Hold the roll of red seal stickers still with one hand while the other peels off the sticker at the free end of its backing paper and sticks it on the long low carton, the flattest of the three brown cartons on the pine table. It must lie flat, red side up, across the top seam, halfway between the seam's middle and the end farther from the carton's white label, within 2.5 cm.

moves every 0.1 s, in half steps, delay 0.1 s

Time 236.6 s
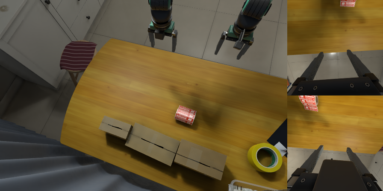C568 R501669369500600500406500534080e509565412 L567679361492600496405493529080e597579403

hold
B503501496
B510504484
B520508468
B530512451
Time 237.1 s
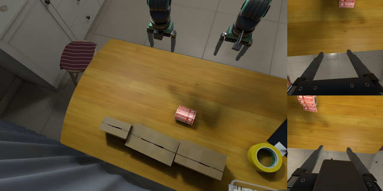C568 R498669368500600500407500538080e508565410 L564679357492600496406493533080e595579398

B538514438
B545516429
B548516424
B549517423
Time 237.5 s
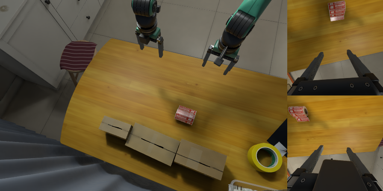C568 R484669363500600500416500555080e501565404 L547679341491600497414494550080e585579376

B546516426
B541515433
B534512445
B526509459
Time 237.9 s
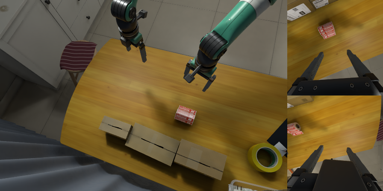C568 R469669362500600500428500569080e494565398 L527679328491600499425494566080e571579355

B516506475
hold
hold
hold
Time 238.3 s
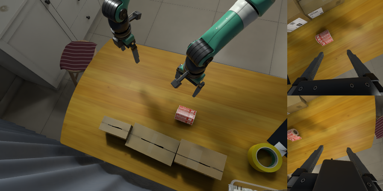C568 R466669362500600500431500572080e492565397 L522679326491600500428494569080e567579350

hold
hold
R501500490499490506497e488468468 L512508476491496504500
R504498478498480510490e489454454 L525516451480490507500
R507494456495464519500 L544520408459484514500
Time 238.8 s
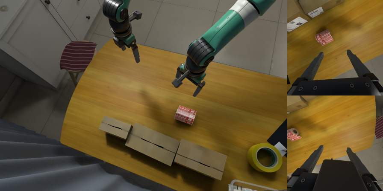C568 R466669362500600500431500572079e492564397 L522680326490600499428494569080e567579351

R509492447494456523500 L557518374443480523500
R507494456495464519500 L551510389447484522500
L533504426
hold
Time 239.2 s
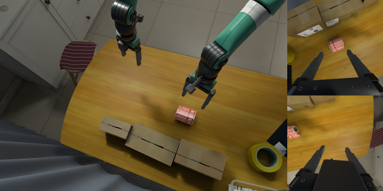C568 R467668355489599496418493556070e493558388 L530683308482594472421503562080e576582353

hold
hold
hold
hold
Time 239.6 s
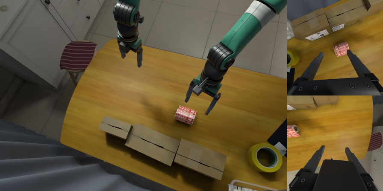C568 R467668354488599496416492554070e493558388 L531682306480593468421504561080e576582353

R500500498
R501502494500496502500
R502502486499490506500
R502502478496482509500
R503502466495474513500
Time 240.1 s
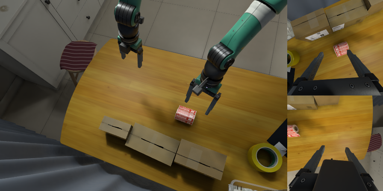C568 R467668353486599494415491551070e495559389 L531683306481593468421504561080e576582353

R505500456492466515500 L500500500500500502500
R509498447491460518500e541542525 L500500500
R515494442490454522500e546544528
R518488437489448528500e553550536
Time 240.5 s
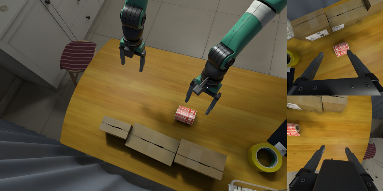C568 R468668345479597487407485534070e500564391 L531683306480592468421504561080e577582354

R526480432486444531500
R532470430485440535500
R540458432484438537500
R547446436483436541500
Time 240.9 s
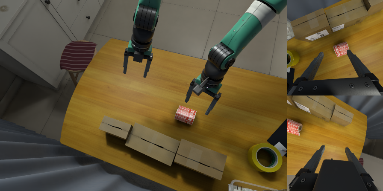C568 R473664335469591472405470507070e509572398 L531682306480592468421504561080e577582354

R554432442483434543500
R558418449482436547500
R564406459481438549500
R566396467481442549500
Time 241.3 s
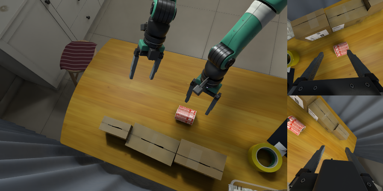C568 R481653327461579453417448480070e517579410 L531682306480592468421504561080e576582353

R569386479481444549500
R567380488481448549500
R566376500480452546500
R562374510480458545500
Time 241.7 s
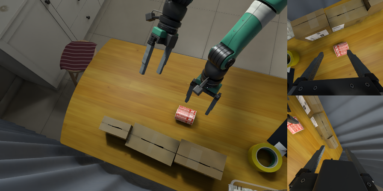C568 R492635324459564435442427465070e522583424 L531683306480592468421504561080e576582353

R556376516481464541500
R550380521482468539500
R544390523483472535500
R537400524484476531500
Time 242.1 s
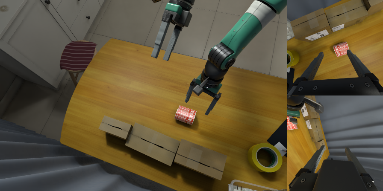C568 R500617327460549422465414464070e523584436 L531683306480592468421504561080e577582353

R531414522485482525500
R524430520489486520500
R516448517492490515500
R510466511
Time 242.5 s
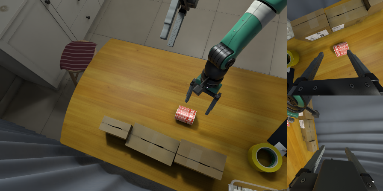C568 R504605331462539416479408467070e522584443 L531682306480592468421504561080e577582353

hold
hold
hold
hold
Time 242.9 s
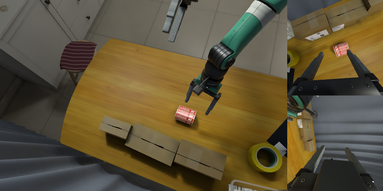C568 R505603331463538415481407467070e522584444 L531682306480592468421504561080e577582354

R500500500498500500495 L514498477491496504500
R500500500498500500489 L528492454481492512500
L544480425463490524500
R500500500500500500495 L548464409452492533500
L534444416448500540500
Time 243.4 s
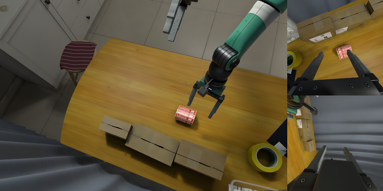C568 R505603331463537415481407468054e522584445 L535681299475587457418505557080e581583355

R500500500500500502494 L517426426447506544500
L493410447451516547500
L476398463455524548500
R500500500500500500495 L456386485461534548500
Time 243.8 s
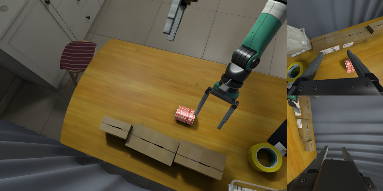C568 R505603331463537415482407468048e522584445 L537671287456565438419502559080e587584359

L438376507465546549500
R500500500500500500494 L425368528468558545500
L418366547471568542500
R500500500500500500495 L422370565475576535500
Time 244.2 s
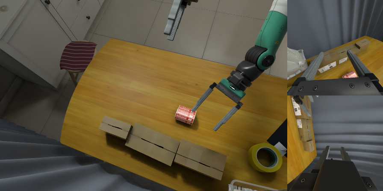C568 R505603331463537415482407468037e522584445 L528652287429538441435496576080e590584363

L428382581481584524500
R500500500500500500494 L444398589485590511500
L467416591487594495500
R500500500500500500495 L494438581489594477500
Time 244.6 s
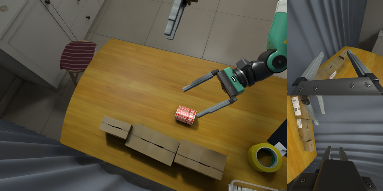C568 R505603331463537415482407468026e522584445 L517634299406523474473500596080e590584361

L525456564490590458500
R500500500500500500494 L556466533491582440500
L585470497487568422500
R498500500500500500495 L600468466486550416500
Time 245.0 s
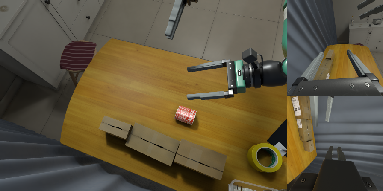C568 R505603331463537415482407468015e522584445 L519627309408538512515505599080e589584356

L596464448485530422500
L573466450486514441500
R500500500 L544476466
L519486482
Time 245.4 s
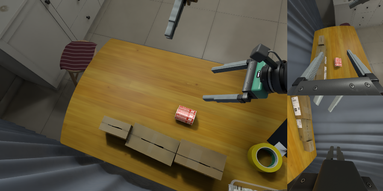C568 R505603331463537415482407468010e522584445 L534622303437573525538501592080e587581344

hold
hold
hold
hold
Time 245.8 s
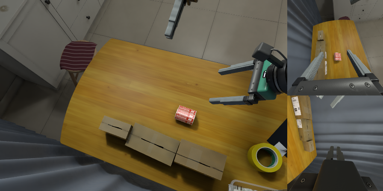C568 R505603331463537415482407468010e522584445 L536621301440576525539501592080e586581343

R500502500 L500502498
R500508500e500508498 L500508500e499506498
R500516500e500516498 L500516500e499516498
R500526500e500528498 L500526500e499526498
R500536500e500538498 L500536500e499538498
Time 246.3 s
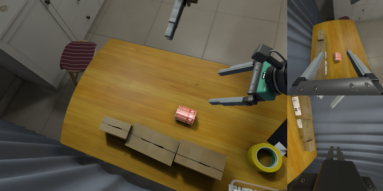C568 R505605331463537415482407468010e522586445 L536623301440576525539501592080e586583343

R500546500e500548500 L500546500e499548498
R500558500e500556500 L500558500e500554500
R500566500e500558500 L500566500e500558500
R500570500e500558500 L500570500e500558500
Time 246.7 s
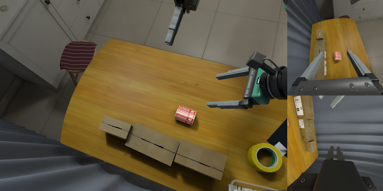C568 R505613331463537415482407468010e522594445 L536631301440576525539501592080e586590343

R500566500e500558500 L500566500e500558500
R500562500e500558500 L500562500e500558500
R500558500e500558500 L500558500e500558500
R500558500e500558500 L500558500e500558500
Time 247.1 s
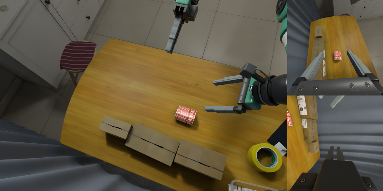C568 R505623331463537415482407468010e522602445 L536641301440576525539501592080e586599343

R500560500e500558500 L500560500e500558500
R500558500e500558500 L500558500e500558498
R500556500e500558500 L500556500e499558498
R500558500e500558500 L500558500e499558498
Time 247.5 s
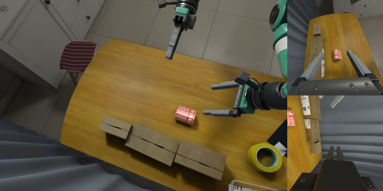C568 R505632331463537415482407468010e522611445 L536650301440576525539501592080e586608343

R500558500e500558500 L500556500e499558498
R500558500e500558500 L500558500e500558500
R500556500e500558500 L500556500e500558498
R500558500e500558500 L500558500e500558500
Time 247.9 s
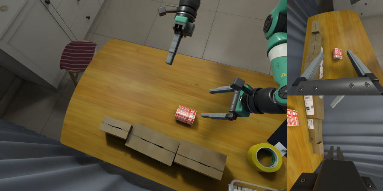C568 R505641331463537415482407468010e522620445 L536658301440576525539501592080e586617343

R500558500e500558500 L500558500e500558500
R500558500e500558500 L500558500e500558500
R500558500e500558500 L500560500e500558500
R500558500e500558500 L500558500e500558498
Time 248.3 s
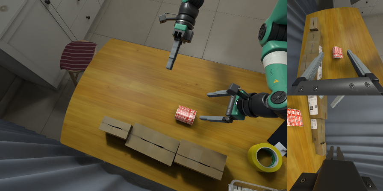C568 R505649331463537415482407468010e522629445 L536667301440576525539501592080e586626343

R500556500e500558500 L500556500e499558498
R500558500e500558500 L500556500e500558498
R500558500e500558500 L500558500e500558500
R500558500e500558500 L500558500e500558500
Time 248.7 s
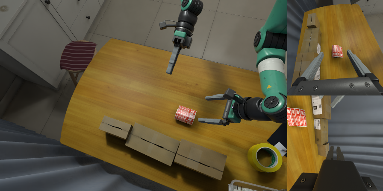C568 R505658331463537415482407468010e522638445 L536676301440576525539501592080e586634343

R502558500e500558500 L500558500e500558500
R502556500e500558500 L500556500e500558498
R500556500e500558500 L500556500e500558498
R500556500e500558500 L500556500e500558498
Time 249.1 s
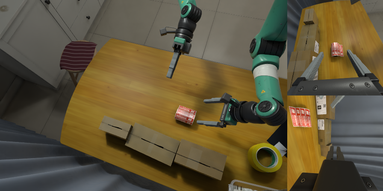C568 R505667331463537415482407468010e522647445 L536685301440576525539501592080e586643343

R500558500e500558500 L500558500e500558500
R500558500e500558500 L500558500e500558500
R500558500e500558500 L500558500e500558500
R500554500e500558498 L500554500e499558498
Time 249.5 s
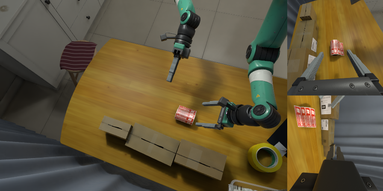C568 R505676331463537415482407468010e522656445 L536693301440576525539501592080e586652343

R500546500e500558498 L500546500e499558498
R500536500e500550498 L500536500e499548498
R500526500e500534498 L500526500e499534498
hold
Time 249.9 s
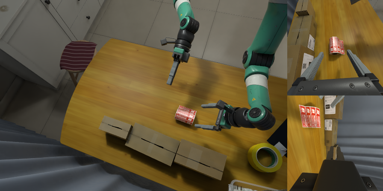C568 R505682331463537415481407468010e522664445 L536700301440576525539501592080e586660343

hold
hold
hold
hold
L493516502
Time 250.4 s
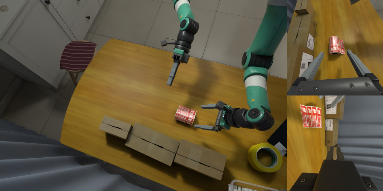C568 R505683331463537415481407468010e522664445 L535701301440576525539501592080e586661343

L483534504500502498500
L469558507
L461572509
L458574510
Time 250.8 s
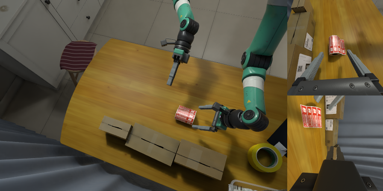C568 R505683331463537415482407468010e522664445 L532707302441576526540500592080e585661343

L464566511
L470552511
L479538509
hold
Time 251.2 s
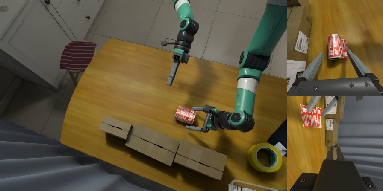C568 R505683331463537415482407468010e522664445 L527716303441577526540500592080e584661343

L493512502
L498504501
L498502500500500500460
L500500500500500500460
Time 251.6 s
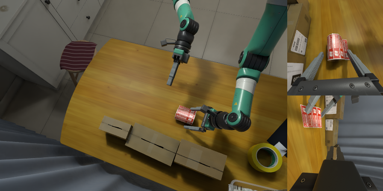C568 R505683331463537415482407468010e522664445 L526718304441577525540500592080e583661343

L500500500500500500460
hold
L500500500500500500472
hold
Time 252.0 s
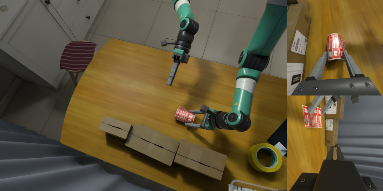C568 R505683331463537415482407468010e522664445 L526718304441577525540500592051e583661343

hold
hold
hold
hold
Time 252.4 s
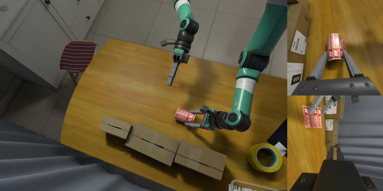C568 R505683331463537415482407468010e522664445 L526718304441577525540500592051e583661343

hold
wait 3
R501502496 L500484502506490500500
R504504493 L498468501513476497500
R507504487 L495452503522456495500
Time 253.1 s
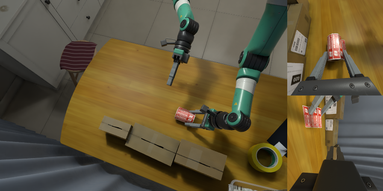C568 R505683331463537415482407468010e522664444 L526717304441577525538499593051e584661344

R510506484502502499500 L495446505530440495500
R511508480 L494450509536428495500
R512508478 L493458511543420494500
R512508478 L493468511545414495500
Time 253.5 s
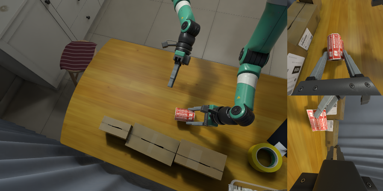C568 R506684329462537415481407468010e522665441 L525709305437575518508484598051e586663350

R510508478 L493476511547412493500
R512508478 L493482511547410493500
R512508478 L495484511547410493500
R512506476502500499500 L495484511545410493500
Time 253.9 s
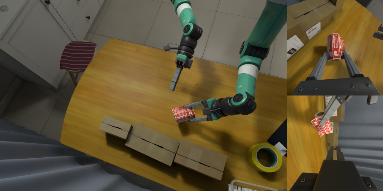C568 R508685325462538415481407467010e523665437 L524706306434575506463461585051e588664358

R512508478 L497486512545410493500
R512508478 L497486514545410493500
R512508478 L497486512545412495500
R509506482 L497488512540422496500
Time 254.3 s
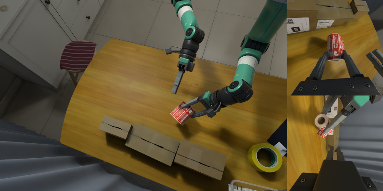C568 R510686322462539416480408466010e524664434 L524704308438578493429448548051e591665365

R508504485 L500490508532438498500
R504504491 L499494506521460499500
R503502495
R500500498500502500500
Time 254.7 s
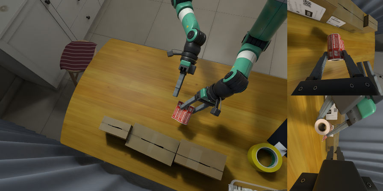C568 R511687320462539416480408466010e524664432 L523702310442581487418444514051e592665366

R500500498 L500500500
hold
hold
hold
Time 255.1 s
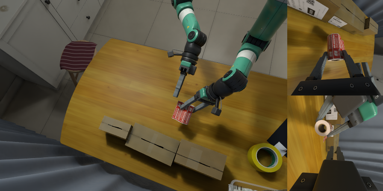C568 R511687320462539416480408467010e524664431 L523702310443581487418444511051e592665366

R493512502492508482500
R486526505481520460500
R481548503468534430500
R482562499457544409500
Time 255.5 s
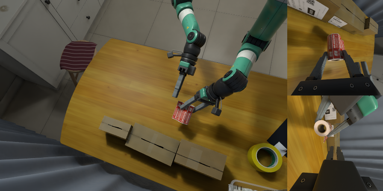C568 R510690320461539416463410475010e524664432 L523702310443581487418444512051e592665366

R489568493451550394500
R499564487448550390500
R506550485453546399500
R508534485462538414500
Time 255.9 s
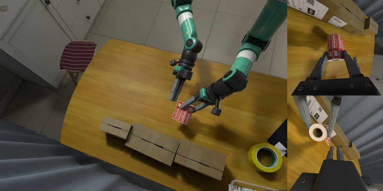C568 R508700318461538416420441511010e524664429 L523702310443581487418444512051e592665366

R507516489476526442500
R506504491486514467500
R504496493
R506492493
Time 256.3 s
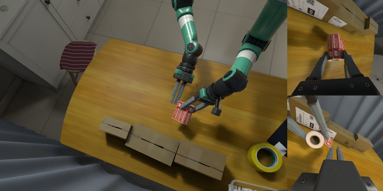C568 R509702317461538416410465526010e525664427 L523702310443581487418444512051e592665366

R508494494499502496500
R512500495496504491500
R513508499490508481500
R512516501487514470500
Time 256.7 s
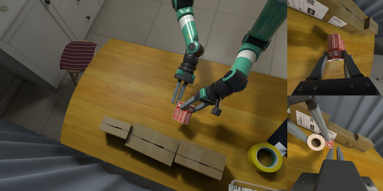C568 R511701316461539416409469528010e525664426 L523702310443581487418444512051e592665366

R512518503481518460500
R512518503479522453500
R512516501476524448500
R515514500475526444500
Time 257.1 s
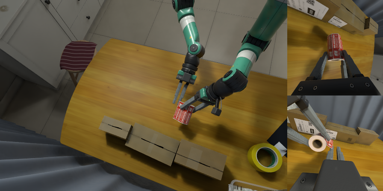C568 R512704317461538416408493539010e525664426 L523702310443581487418444512051e592665366

R517512498472528439500
R517512498469530434500
R517510496469530434500
R516506496471528437500
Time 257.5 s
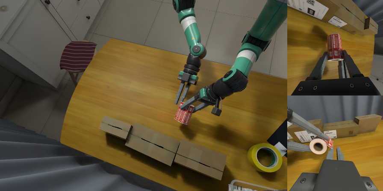C568 R515706316461538416419529551010e526663425 L523702310442581487418444512051e592665366

R514502495478522449500
R510498494486514467500
R505496495500500500500
R499494496516484535500
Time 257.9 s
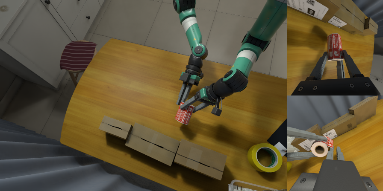C568 R517706316461539416432550554010e527663424 L523702309442581487418443511051e592665366

R494492499532468570500 L500502500500500498500
R489492501544456596500
R487490501548450605500
R489490501548452603500
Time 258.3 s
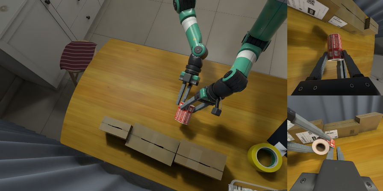C568 R515705316461539416411507545010e526663424 L523702310443581487418444511051e592665366

R492490500540460587500
R494492499530470568500
R496496499518480542500
hold
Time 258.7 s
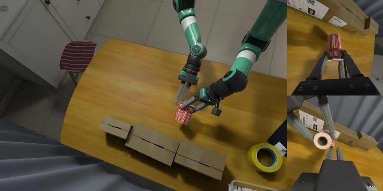C568 R514704316461539416410464525010e526663425 L523702309443581487418444511051e591665366

R500498500504496509500
hold
hold
hold
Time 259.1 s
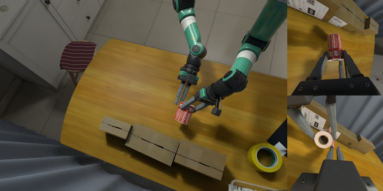C568 R514704316461539416411459522010e526663425 L523702310443581487418444511051e591665366

hold
hold
R504502499
R507502498500500500490
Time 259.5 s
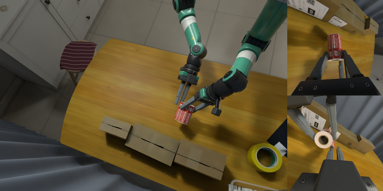C568 R514704316461539416411459523010e526663425 L523702310443581487418444511051e591665366

R507502498
hold
hold
R500498500500498498500
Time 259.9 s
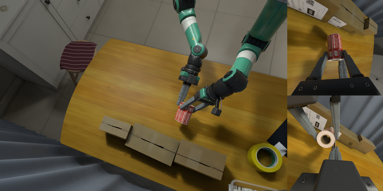C568 R515704315461539416411459522000e526663424 L523702309442581487418443511051e591665366

R500502500504486491500
R502506500508474484500
R500506502510464478500
R498504501510460476500 L500500502
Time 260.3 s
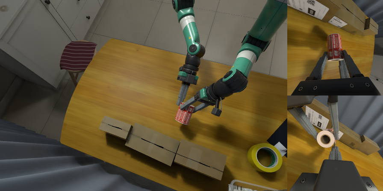C568 R516705315473544415407465511000e524664427 L523702309443581487418444511051e591665366

R495502503511460474500
R493502502511460474500
R493502504513458474500
R492506506513458474500
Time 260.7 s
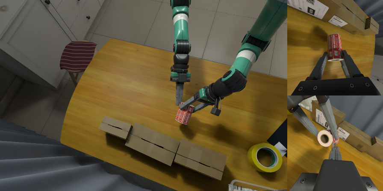C568 R515706316498552414403477489000e522664429 L523703310443581487418444511051e592665366

R494508509510464478500
R493512513506472483500
R494516517
R491520520
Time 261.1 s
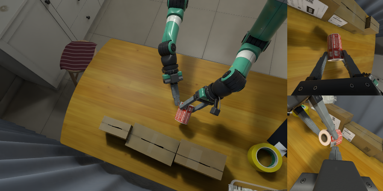C568 R514706316518553417405488471000e519663426 L523703310443581488418444512051e592665366

R488524524504498499500
R485526525
R481518518
R475512518
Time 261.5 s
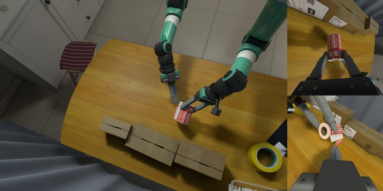C568 R512709320519555419405489470000e519664427 L523702310443581487418444511051e591665366

R469506517
R465500516
R470496513
hold
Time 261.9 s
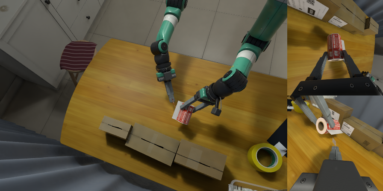C568 R507710322519555419405489470000e518664428 L523702310443581487418444511051e591665366

R491498504
hold
hold
hold
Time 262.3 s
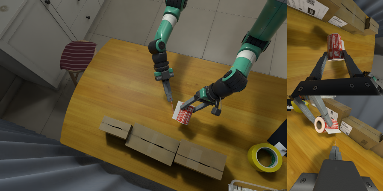C568 R506709323519555419405489470000e518664428 L523702310443581487418444511051e591665366

hold
hold
R486488490501498511500
R472474480502496523500 L500500500498502501500
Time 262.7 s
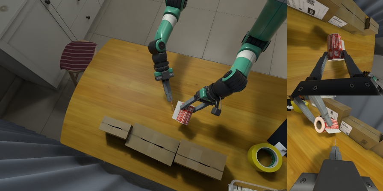C568 R506709323519555419405489470000e518664428 L523702310443581487418444511051e591665366

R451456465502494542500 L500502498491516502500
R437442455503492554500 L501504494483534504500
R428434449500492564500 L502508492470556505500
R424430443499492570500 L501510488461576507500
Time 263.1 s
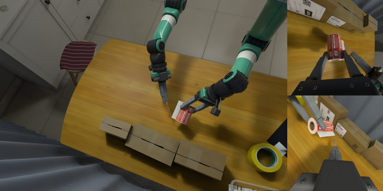C568 R498702317508559420412466466000e516663423 L523703309440579489421444526051e591665366

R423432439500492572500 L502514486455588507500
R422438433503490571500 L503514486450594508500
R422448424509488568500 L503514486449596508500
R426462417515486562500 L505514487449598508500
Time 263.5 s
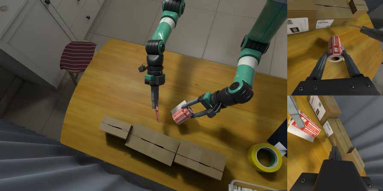C568 R486692307490560420432437462000e513660413 L524705307434575500447454571046e589664361

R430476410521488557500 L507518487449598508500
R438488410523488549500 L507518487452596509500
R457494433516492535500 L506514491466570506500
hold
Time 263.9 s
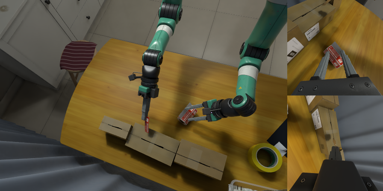C568 R476689293478563426454426451000e509651397 L525707305435574514490474596038e587663352

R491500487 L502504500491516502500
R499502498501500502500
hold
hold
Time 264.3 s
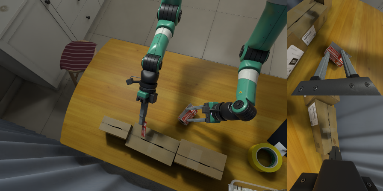C568 R475689292476564427457425449000e509650395 L525708305435574515498478597038e586663351

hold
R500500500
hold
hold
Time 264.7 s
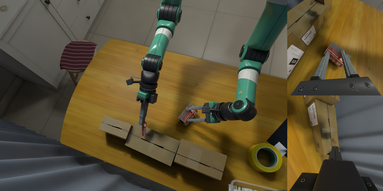C568 R475689292476564427457425449000e509649395 L525708305435574515497478597038e586663351

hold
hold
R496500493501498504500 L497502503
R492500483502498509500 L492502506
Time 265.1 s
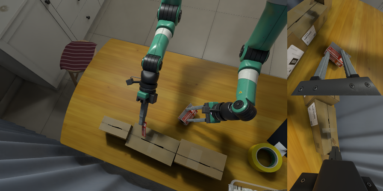C568 R475689292476564427458425449000e509649395 L525708305435574515497478597038e586663351

R485502471502496515500 L486502513
R479502462503496519500 L481498516
R475502454502496523500 L476496521
R475502454502494523500 L473494524
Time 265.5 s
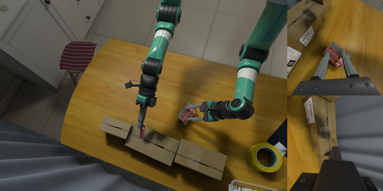C568 R472690287472562427465423447000e508645390 L522708307435574515497478597038e586663353

R477502459503496521500 L471494526
R483500469502496517500 L470496528
R490500481 L468496527
L468498527
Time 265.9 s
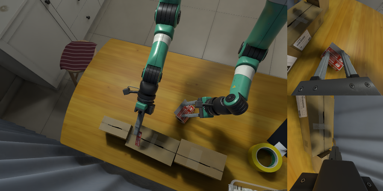C568 R469690281467560427474420446000e506638383 L518707311435575515497478597038e586664355

R499500496 L470498528
L473500526
L478500521
L481500516500500500504
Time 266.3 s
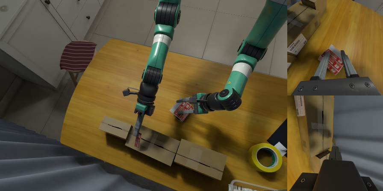C568 R469690281467560427475420445000e506637382 L514707315435574515497478597038e586664356

L489490510502496500500
L497480505504490499511
L512476501509472498500
L529478499516454496507
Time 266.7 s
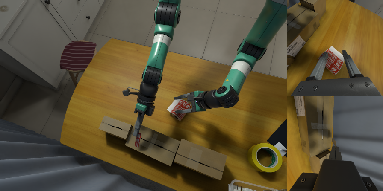C568 R469690280467560427475420445000e506637382 L513705317435575514493476597050e586664358

L546490499520438495500
L558500500524428494508
L565510502527422492500
L565512502527422492503
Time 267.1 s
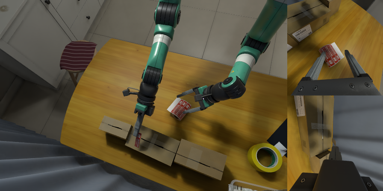C568 R469690280467560427475420445000e506637382 L520704316435576500460466585065e592665367

L559512503522432493500
L547510502518446494500
L531506502511464497500
hold
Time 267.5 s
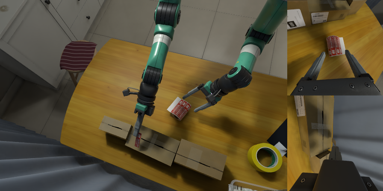C568 R469690281467560427475420445000e506637382 L528706317440579488434460564068e597664375

hold
hold
hold
hold
L488514499499500498500
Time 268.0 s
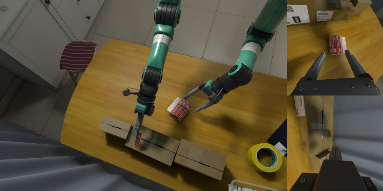C568 R469690280467560427475420445000e506637382 L529706317440579486432459561068e598664376

L474530497497500497500
L458548495497500495500
L452556494497500495500
L458552493497500497500
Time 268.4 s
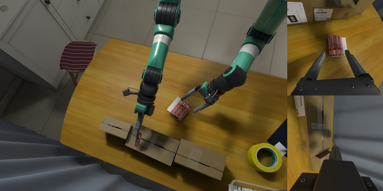C568 R469690281467560427475420445000e506637382 L524712316442580485431461561068e597664373

L468540494498500500492
L484524496498500500500
L495514495
hold
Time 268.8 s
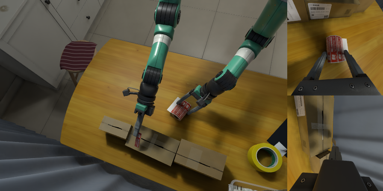C568 R469690280467560427475420445000e506637382 L520717316442580484431463562060e596664371

hold
hold
L500500500500500500479
hold
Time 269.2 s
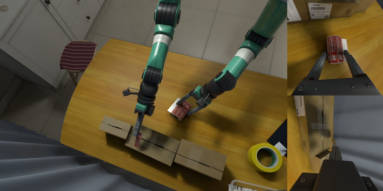C568 R469690280467560427475420445000e506637382 L520717315443580484431463562051e595664371

hold
hold
hold
hold
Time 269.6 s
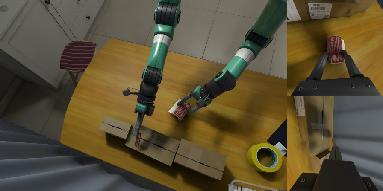C568 R469690280467560427475420445000e506637382 L520717315443580484431463562051e595664371

hold
L500492498500502500500
L502484499499508498500
L504476493492522492500
L507472487485540488500
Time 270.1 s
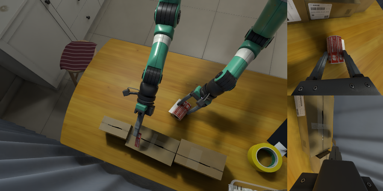C568 R469690281467560427475420445000e506637382 L521716315443581485432463563051e595664370

L509476482477560484500
L510482478470576480500
L513490474464586480500
L513494472461590484500
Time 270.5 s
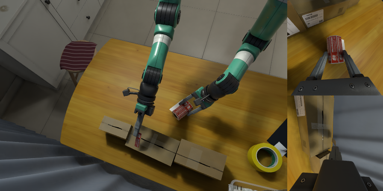C568 R469690280467560427475420446000e506637382 L522713313446584492452477585051e590665364

L511498472457592489500
L509502471456592493500
L507508471457590497500
L507514473460584502500
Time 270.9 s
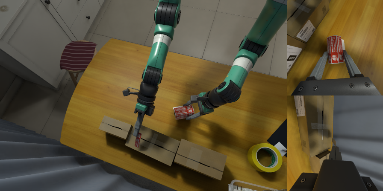C568 R469690280467560427475420446000e506637382 L524712308449586498497500600051e587664359

L506518477466572506500
L504520483471556507500
L502520490482536506500
L501518494
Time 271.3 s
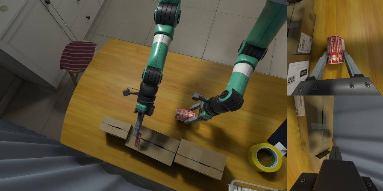C568 R469690280467560427475420446000e506637382 L524715305447585502533518593051e586664356

L500512498496508501500
L500506498498504500529
L500502500
hold
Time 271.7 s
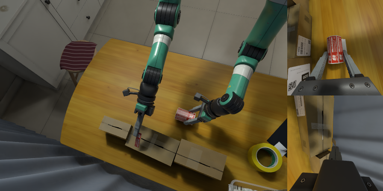C568 R469690281467560427475420445000e506637382 L525717304447585503539521590051e586664355

hold
hold
hold
hold
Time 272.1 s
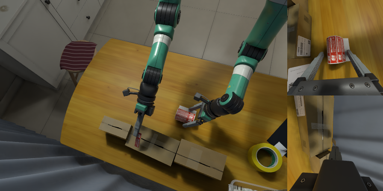C568 R469690280467560427475420445000e506637382 L525717304447585503539521590080e586664355

hold
hold
hold
hold
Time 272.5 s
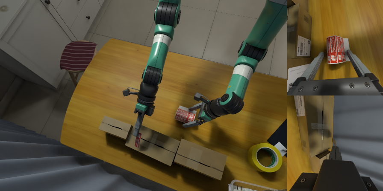C568 R469690280467560427475420445000e506637382 L525717304447585503539521590080e586664355

hold
hold
hold
hold
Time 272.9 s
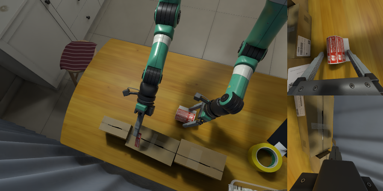C568 R469690280467560427475420445000e506637382 L525717304447585503539521590080e586664355

hold
R500504502 L500482500501496502500
R501510502 L500462498503494505500
R501518504 L497436497506488510500
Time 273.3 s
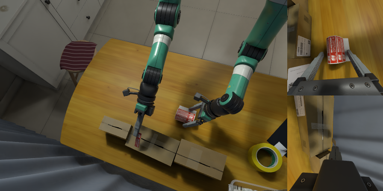C568 R469690281467560427475420446000e506637382 L525716304447585503538521590080e586664355

R503522505 L488420491507484514482
R504522507 L460416477510476519500
R506520510 L429422461512468526463
R505518512 L400434448515462531500
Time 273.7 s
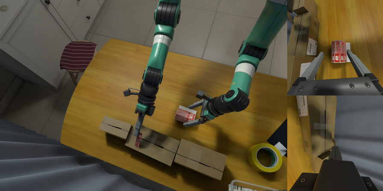C568 R469693281467560427475420446000e506638383 L522705303441580501528520594066e585663354

R505516514 L383444439518458534466
R505518514 L376454435518458534500
R505516512 L375464433516460533487
R505518512 L379480434513464528500
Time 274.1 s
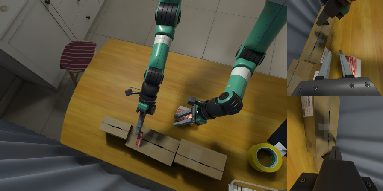C568 R470696283467560427475420446000e507640384 L505696294429570494505514599018e580661347

R504518509 L386494438512468526494
R504520509 L392508439509474521500
R504522509 L397518443508476518496
R504522507 L399526443506478516500
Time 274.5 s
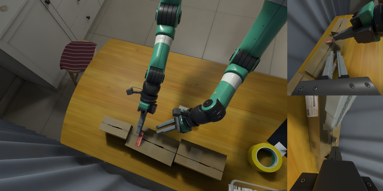C568 R471699285467560427475420446000e507641385 L487695284422561486487506599004e571657339

R502520507 L402530446506480516495
L415528452505482514500
L434526460504486509500
R502502500 L460524477503490505500
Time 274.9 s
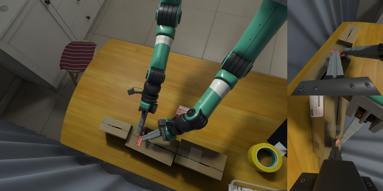C568 R471701286467560427475420446000e507641385 L472699276419555480477501597000e561649331

L484526492
L496526499
L501524502
L500516500
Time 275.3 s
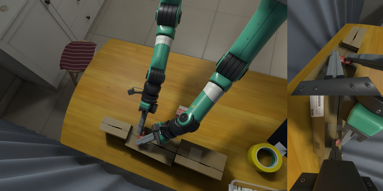C568 R471702286467560427475420446000e508641385 L469703274418554478474500597000e558645329

L500510500
hold
R500500500
hold
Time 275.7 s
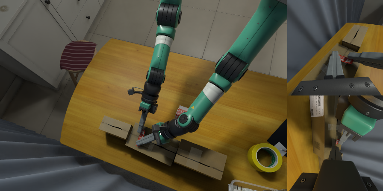C568 R471702286467560427475420446000e508641385 L469704274418553478474500597000e557645328

hold
R500498498
R499496498500500500512 L501508502
R499494496 L501510502
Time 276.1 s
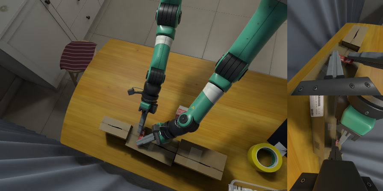C568 R471701286467560427475420445000e507641385 L469704274418553478474500596000e557645328

R499494496
hold
hold
R503500505
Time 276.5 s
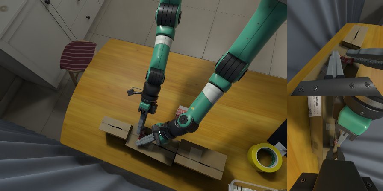C568 R471701285467560427475420445012e507640385 L468704274418553478474500596000e557644327

R505500512
R509502521
R513502530
R517500537
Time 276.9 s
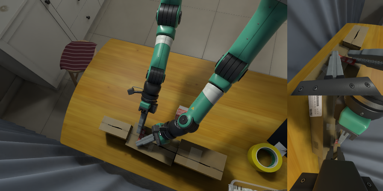C568 R472700287467560427475420445012e508644388 L468704273418553478474500596000e557644327

R519498540
R520494542
R518488544500500500503 L505508505
R507478547500500500503 L504498507
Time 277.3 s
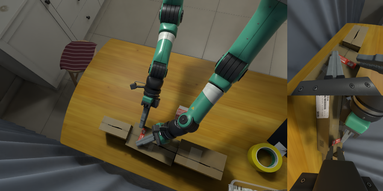C568 R475700293467560427475420445012e511651396 L468704274418553478474500596000e557644327

R491466551500500500518 L507490512
R468456554 L512486528
R445448552500500500529 L517488539
R428448546 L517502537
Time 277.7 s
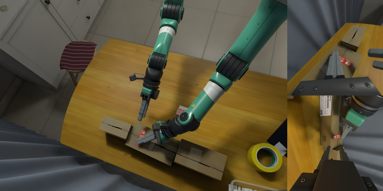C568 R471694301467560427475420445044e511655404 L470702277419554478474500597000e560649332

R423450542498500501536 L515516529
R430460534495500503500 L507518512
R444470525 L503514505
R463482515495500503500
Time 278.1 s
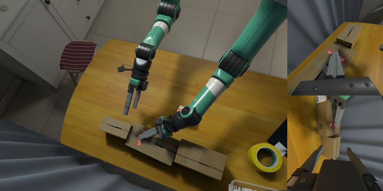C568 R461687307467559426476419447080e508656407 L471704280418553478474500597000e562652335

L501508502
L503498505
R500500502 L506490510
L512486524
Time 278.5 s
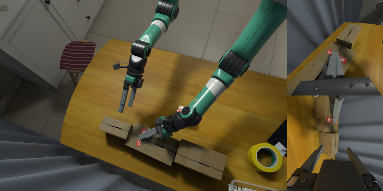C568 R458686308466557425476418448080e507656408 L472704280418553478474500597000e563652336

L517488537500500500500
L517502537
L513516528
L507518514
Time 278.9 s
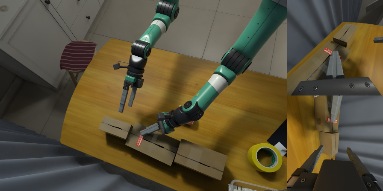C568 R458686308466557425476418448080e507656408 L474703285419554478474500597000e567656341

L501514504
hold
L501510502
hold
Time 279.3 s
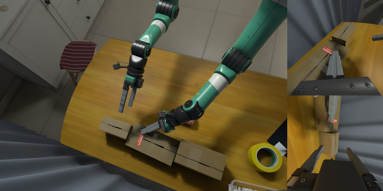C568 R458686308466557425476418448080e507656408 L474704286418553478474500597000e567656341

hold
hold
L505496503
L507480504500500498510
L511460505500500498507
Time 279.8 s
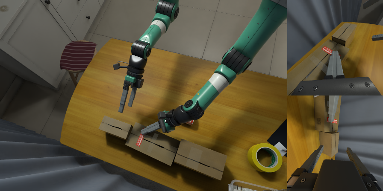C568 R458686308466557425476418448080e507656408 L475703286418553478474500597000e567656342

L514440503500500500520
L519440505
L525446506500500500533
L529452507
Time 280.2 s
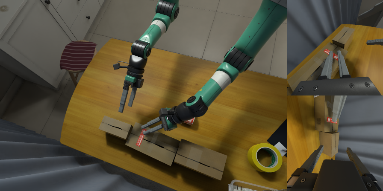C568 R458686308466557425476418448080e507656408 L477695287418553478474500597030e570658344

L531456508500500500525
L533456508
L533458508500500500520
L533458508
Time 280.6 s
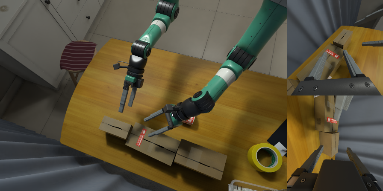C568 R458686308466557425476418448080e507656408 L482688288418553478474500597069e574660346

L533460508500500500511
L529464507
L523472506
hold
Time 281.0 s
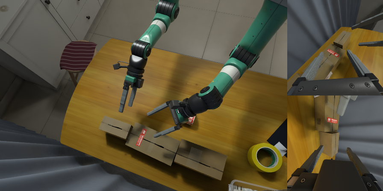C568 R458686308466557425476418448080e507656408 L487682289418553478474500596080e576661348

L506490501
hold
hold
hold
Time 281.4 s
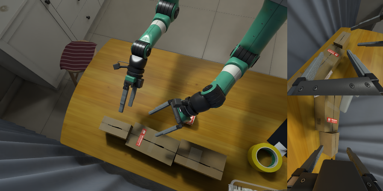C568 R458686308466557425476418448080e507656408 L487681290418553478474500597080e577661348

hold
hold
hold
hold
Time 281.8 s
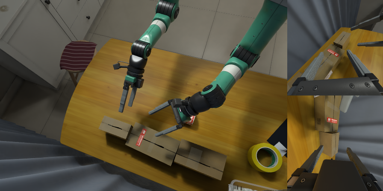C568 R458686308466557425476418448080e507656408 L487681290418553478474500597080e577661348

hold
hold
hold
hold
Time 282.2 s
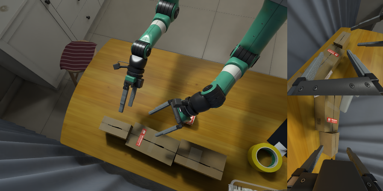C568 R458686308466557425476418448080e507656408 L487681290418553478474500597080e577661348

done
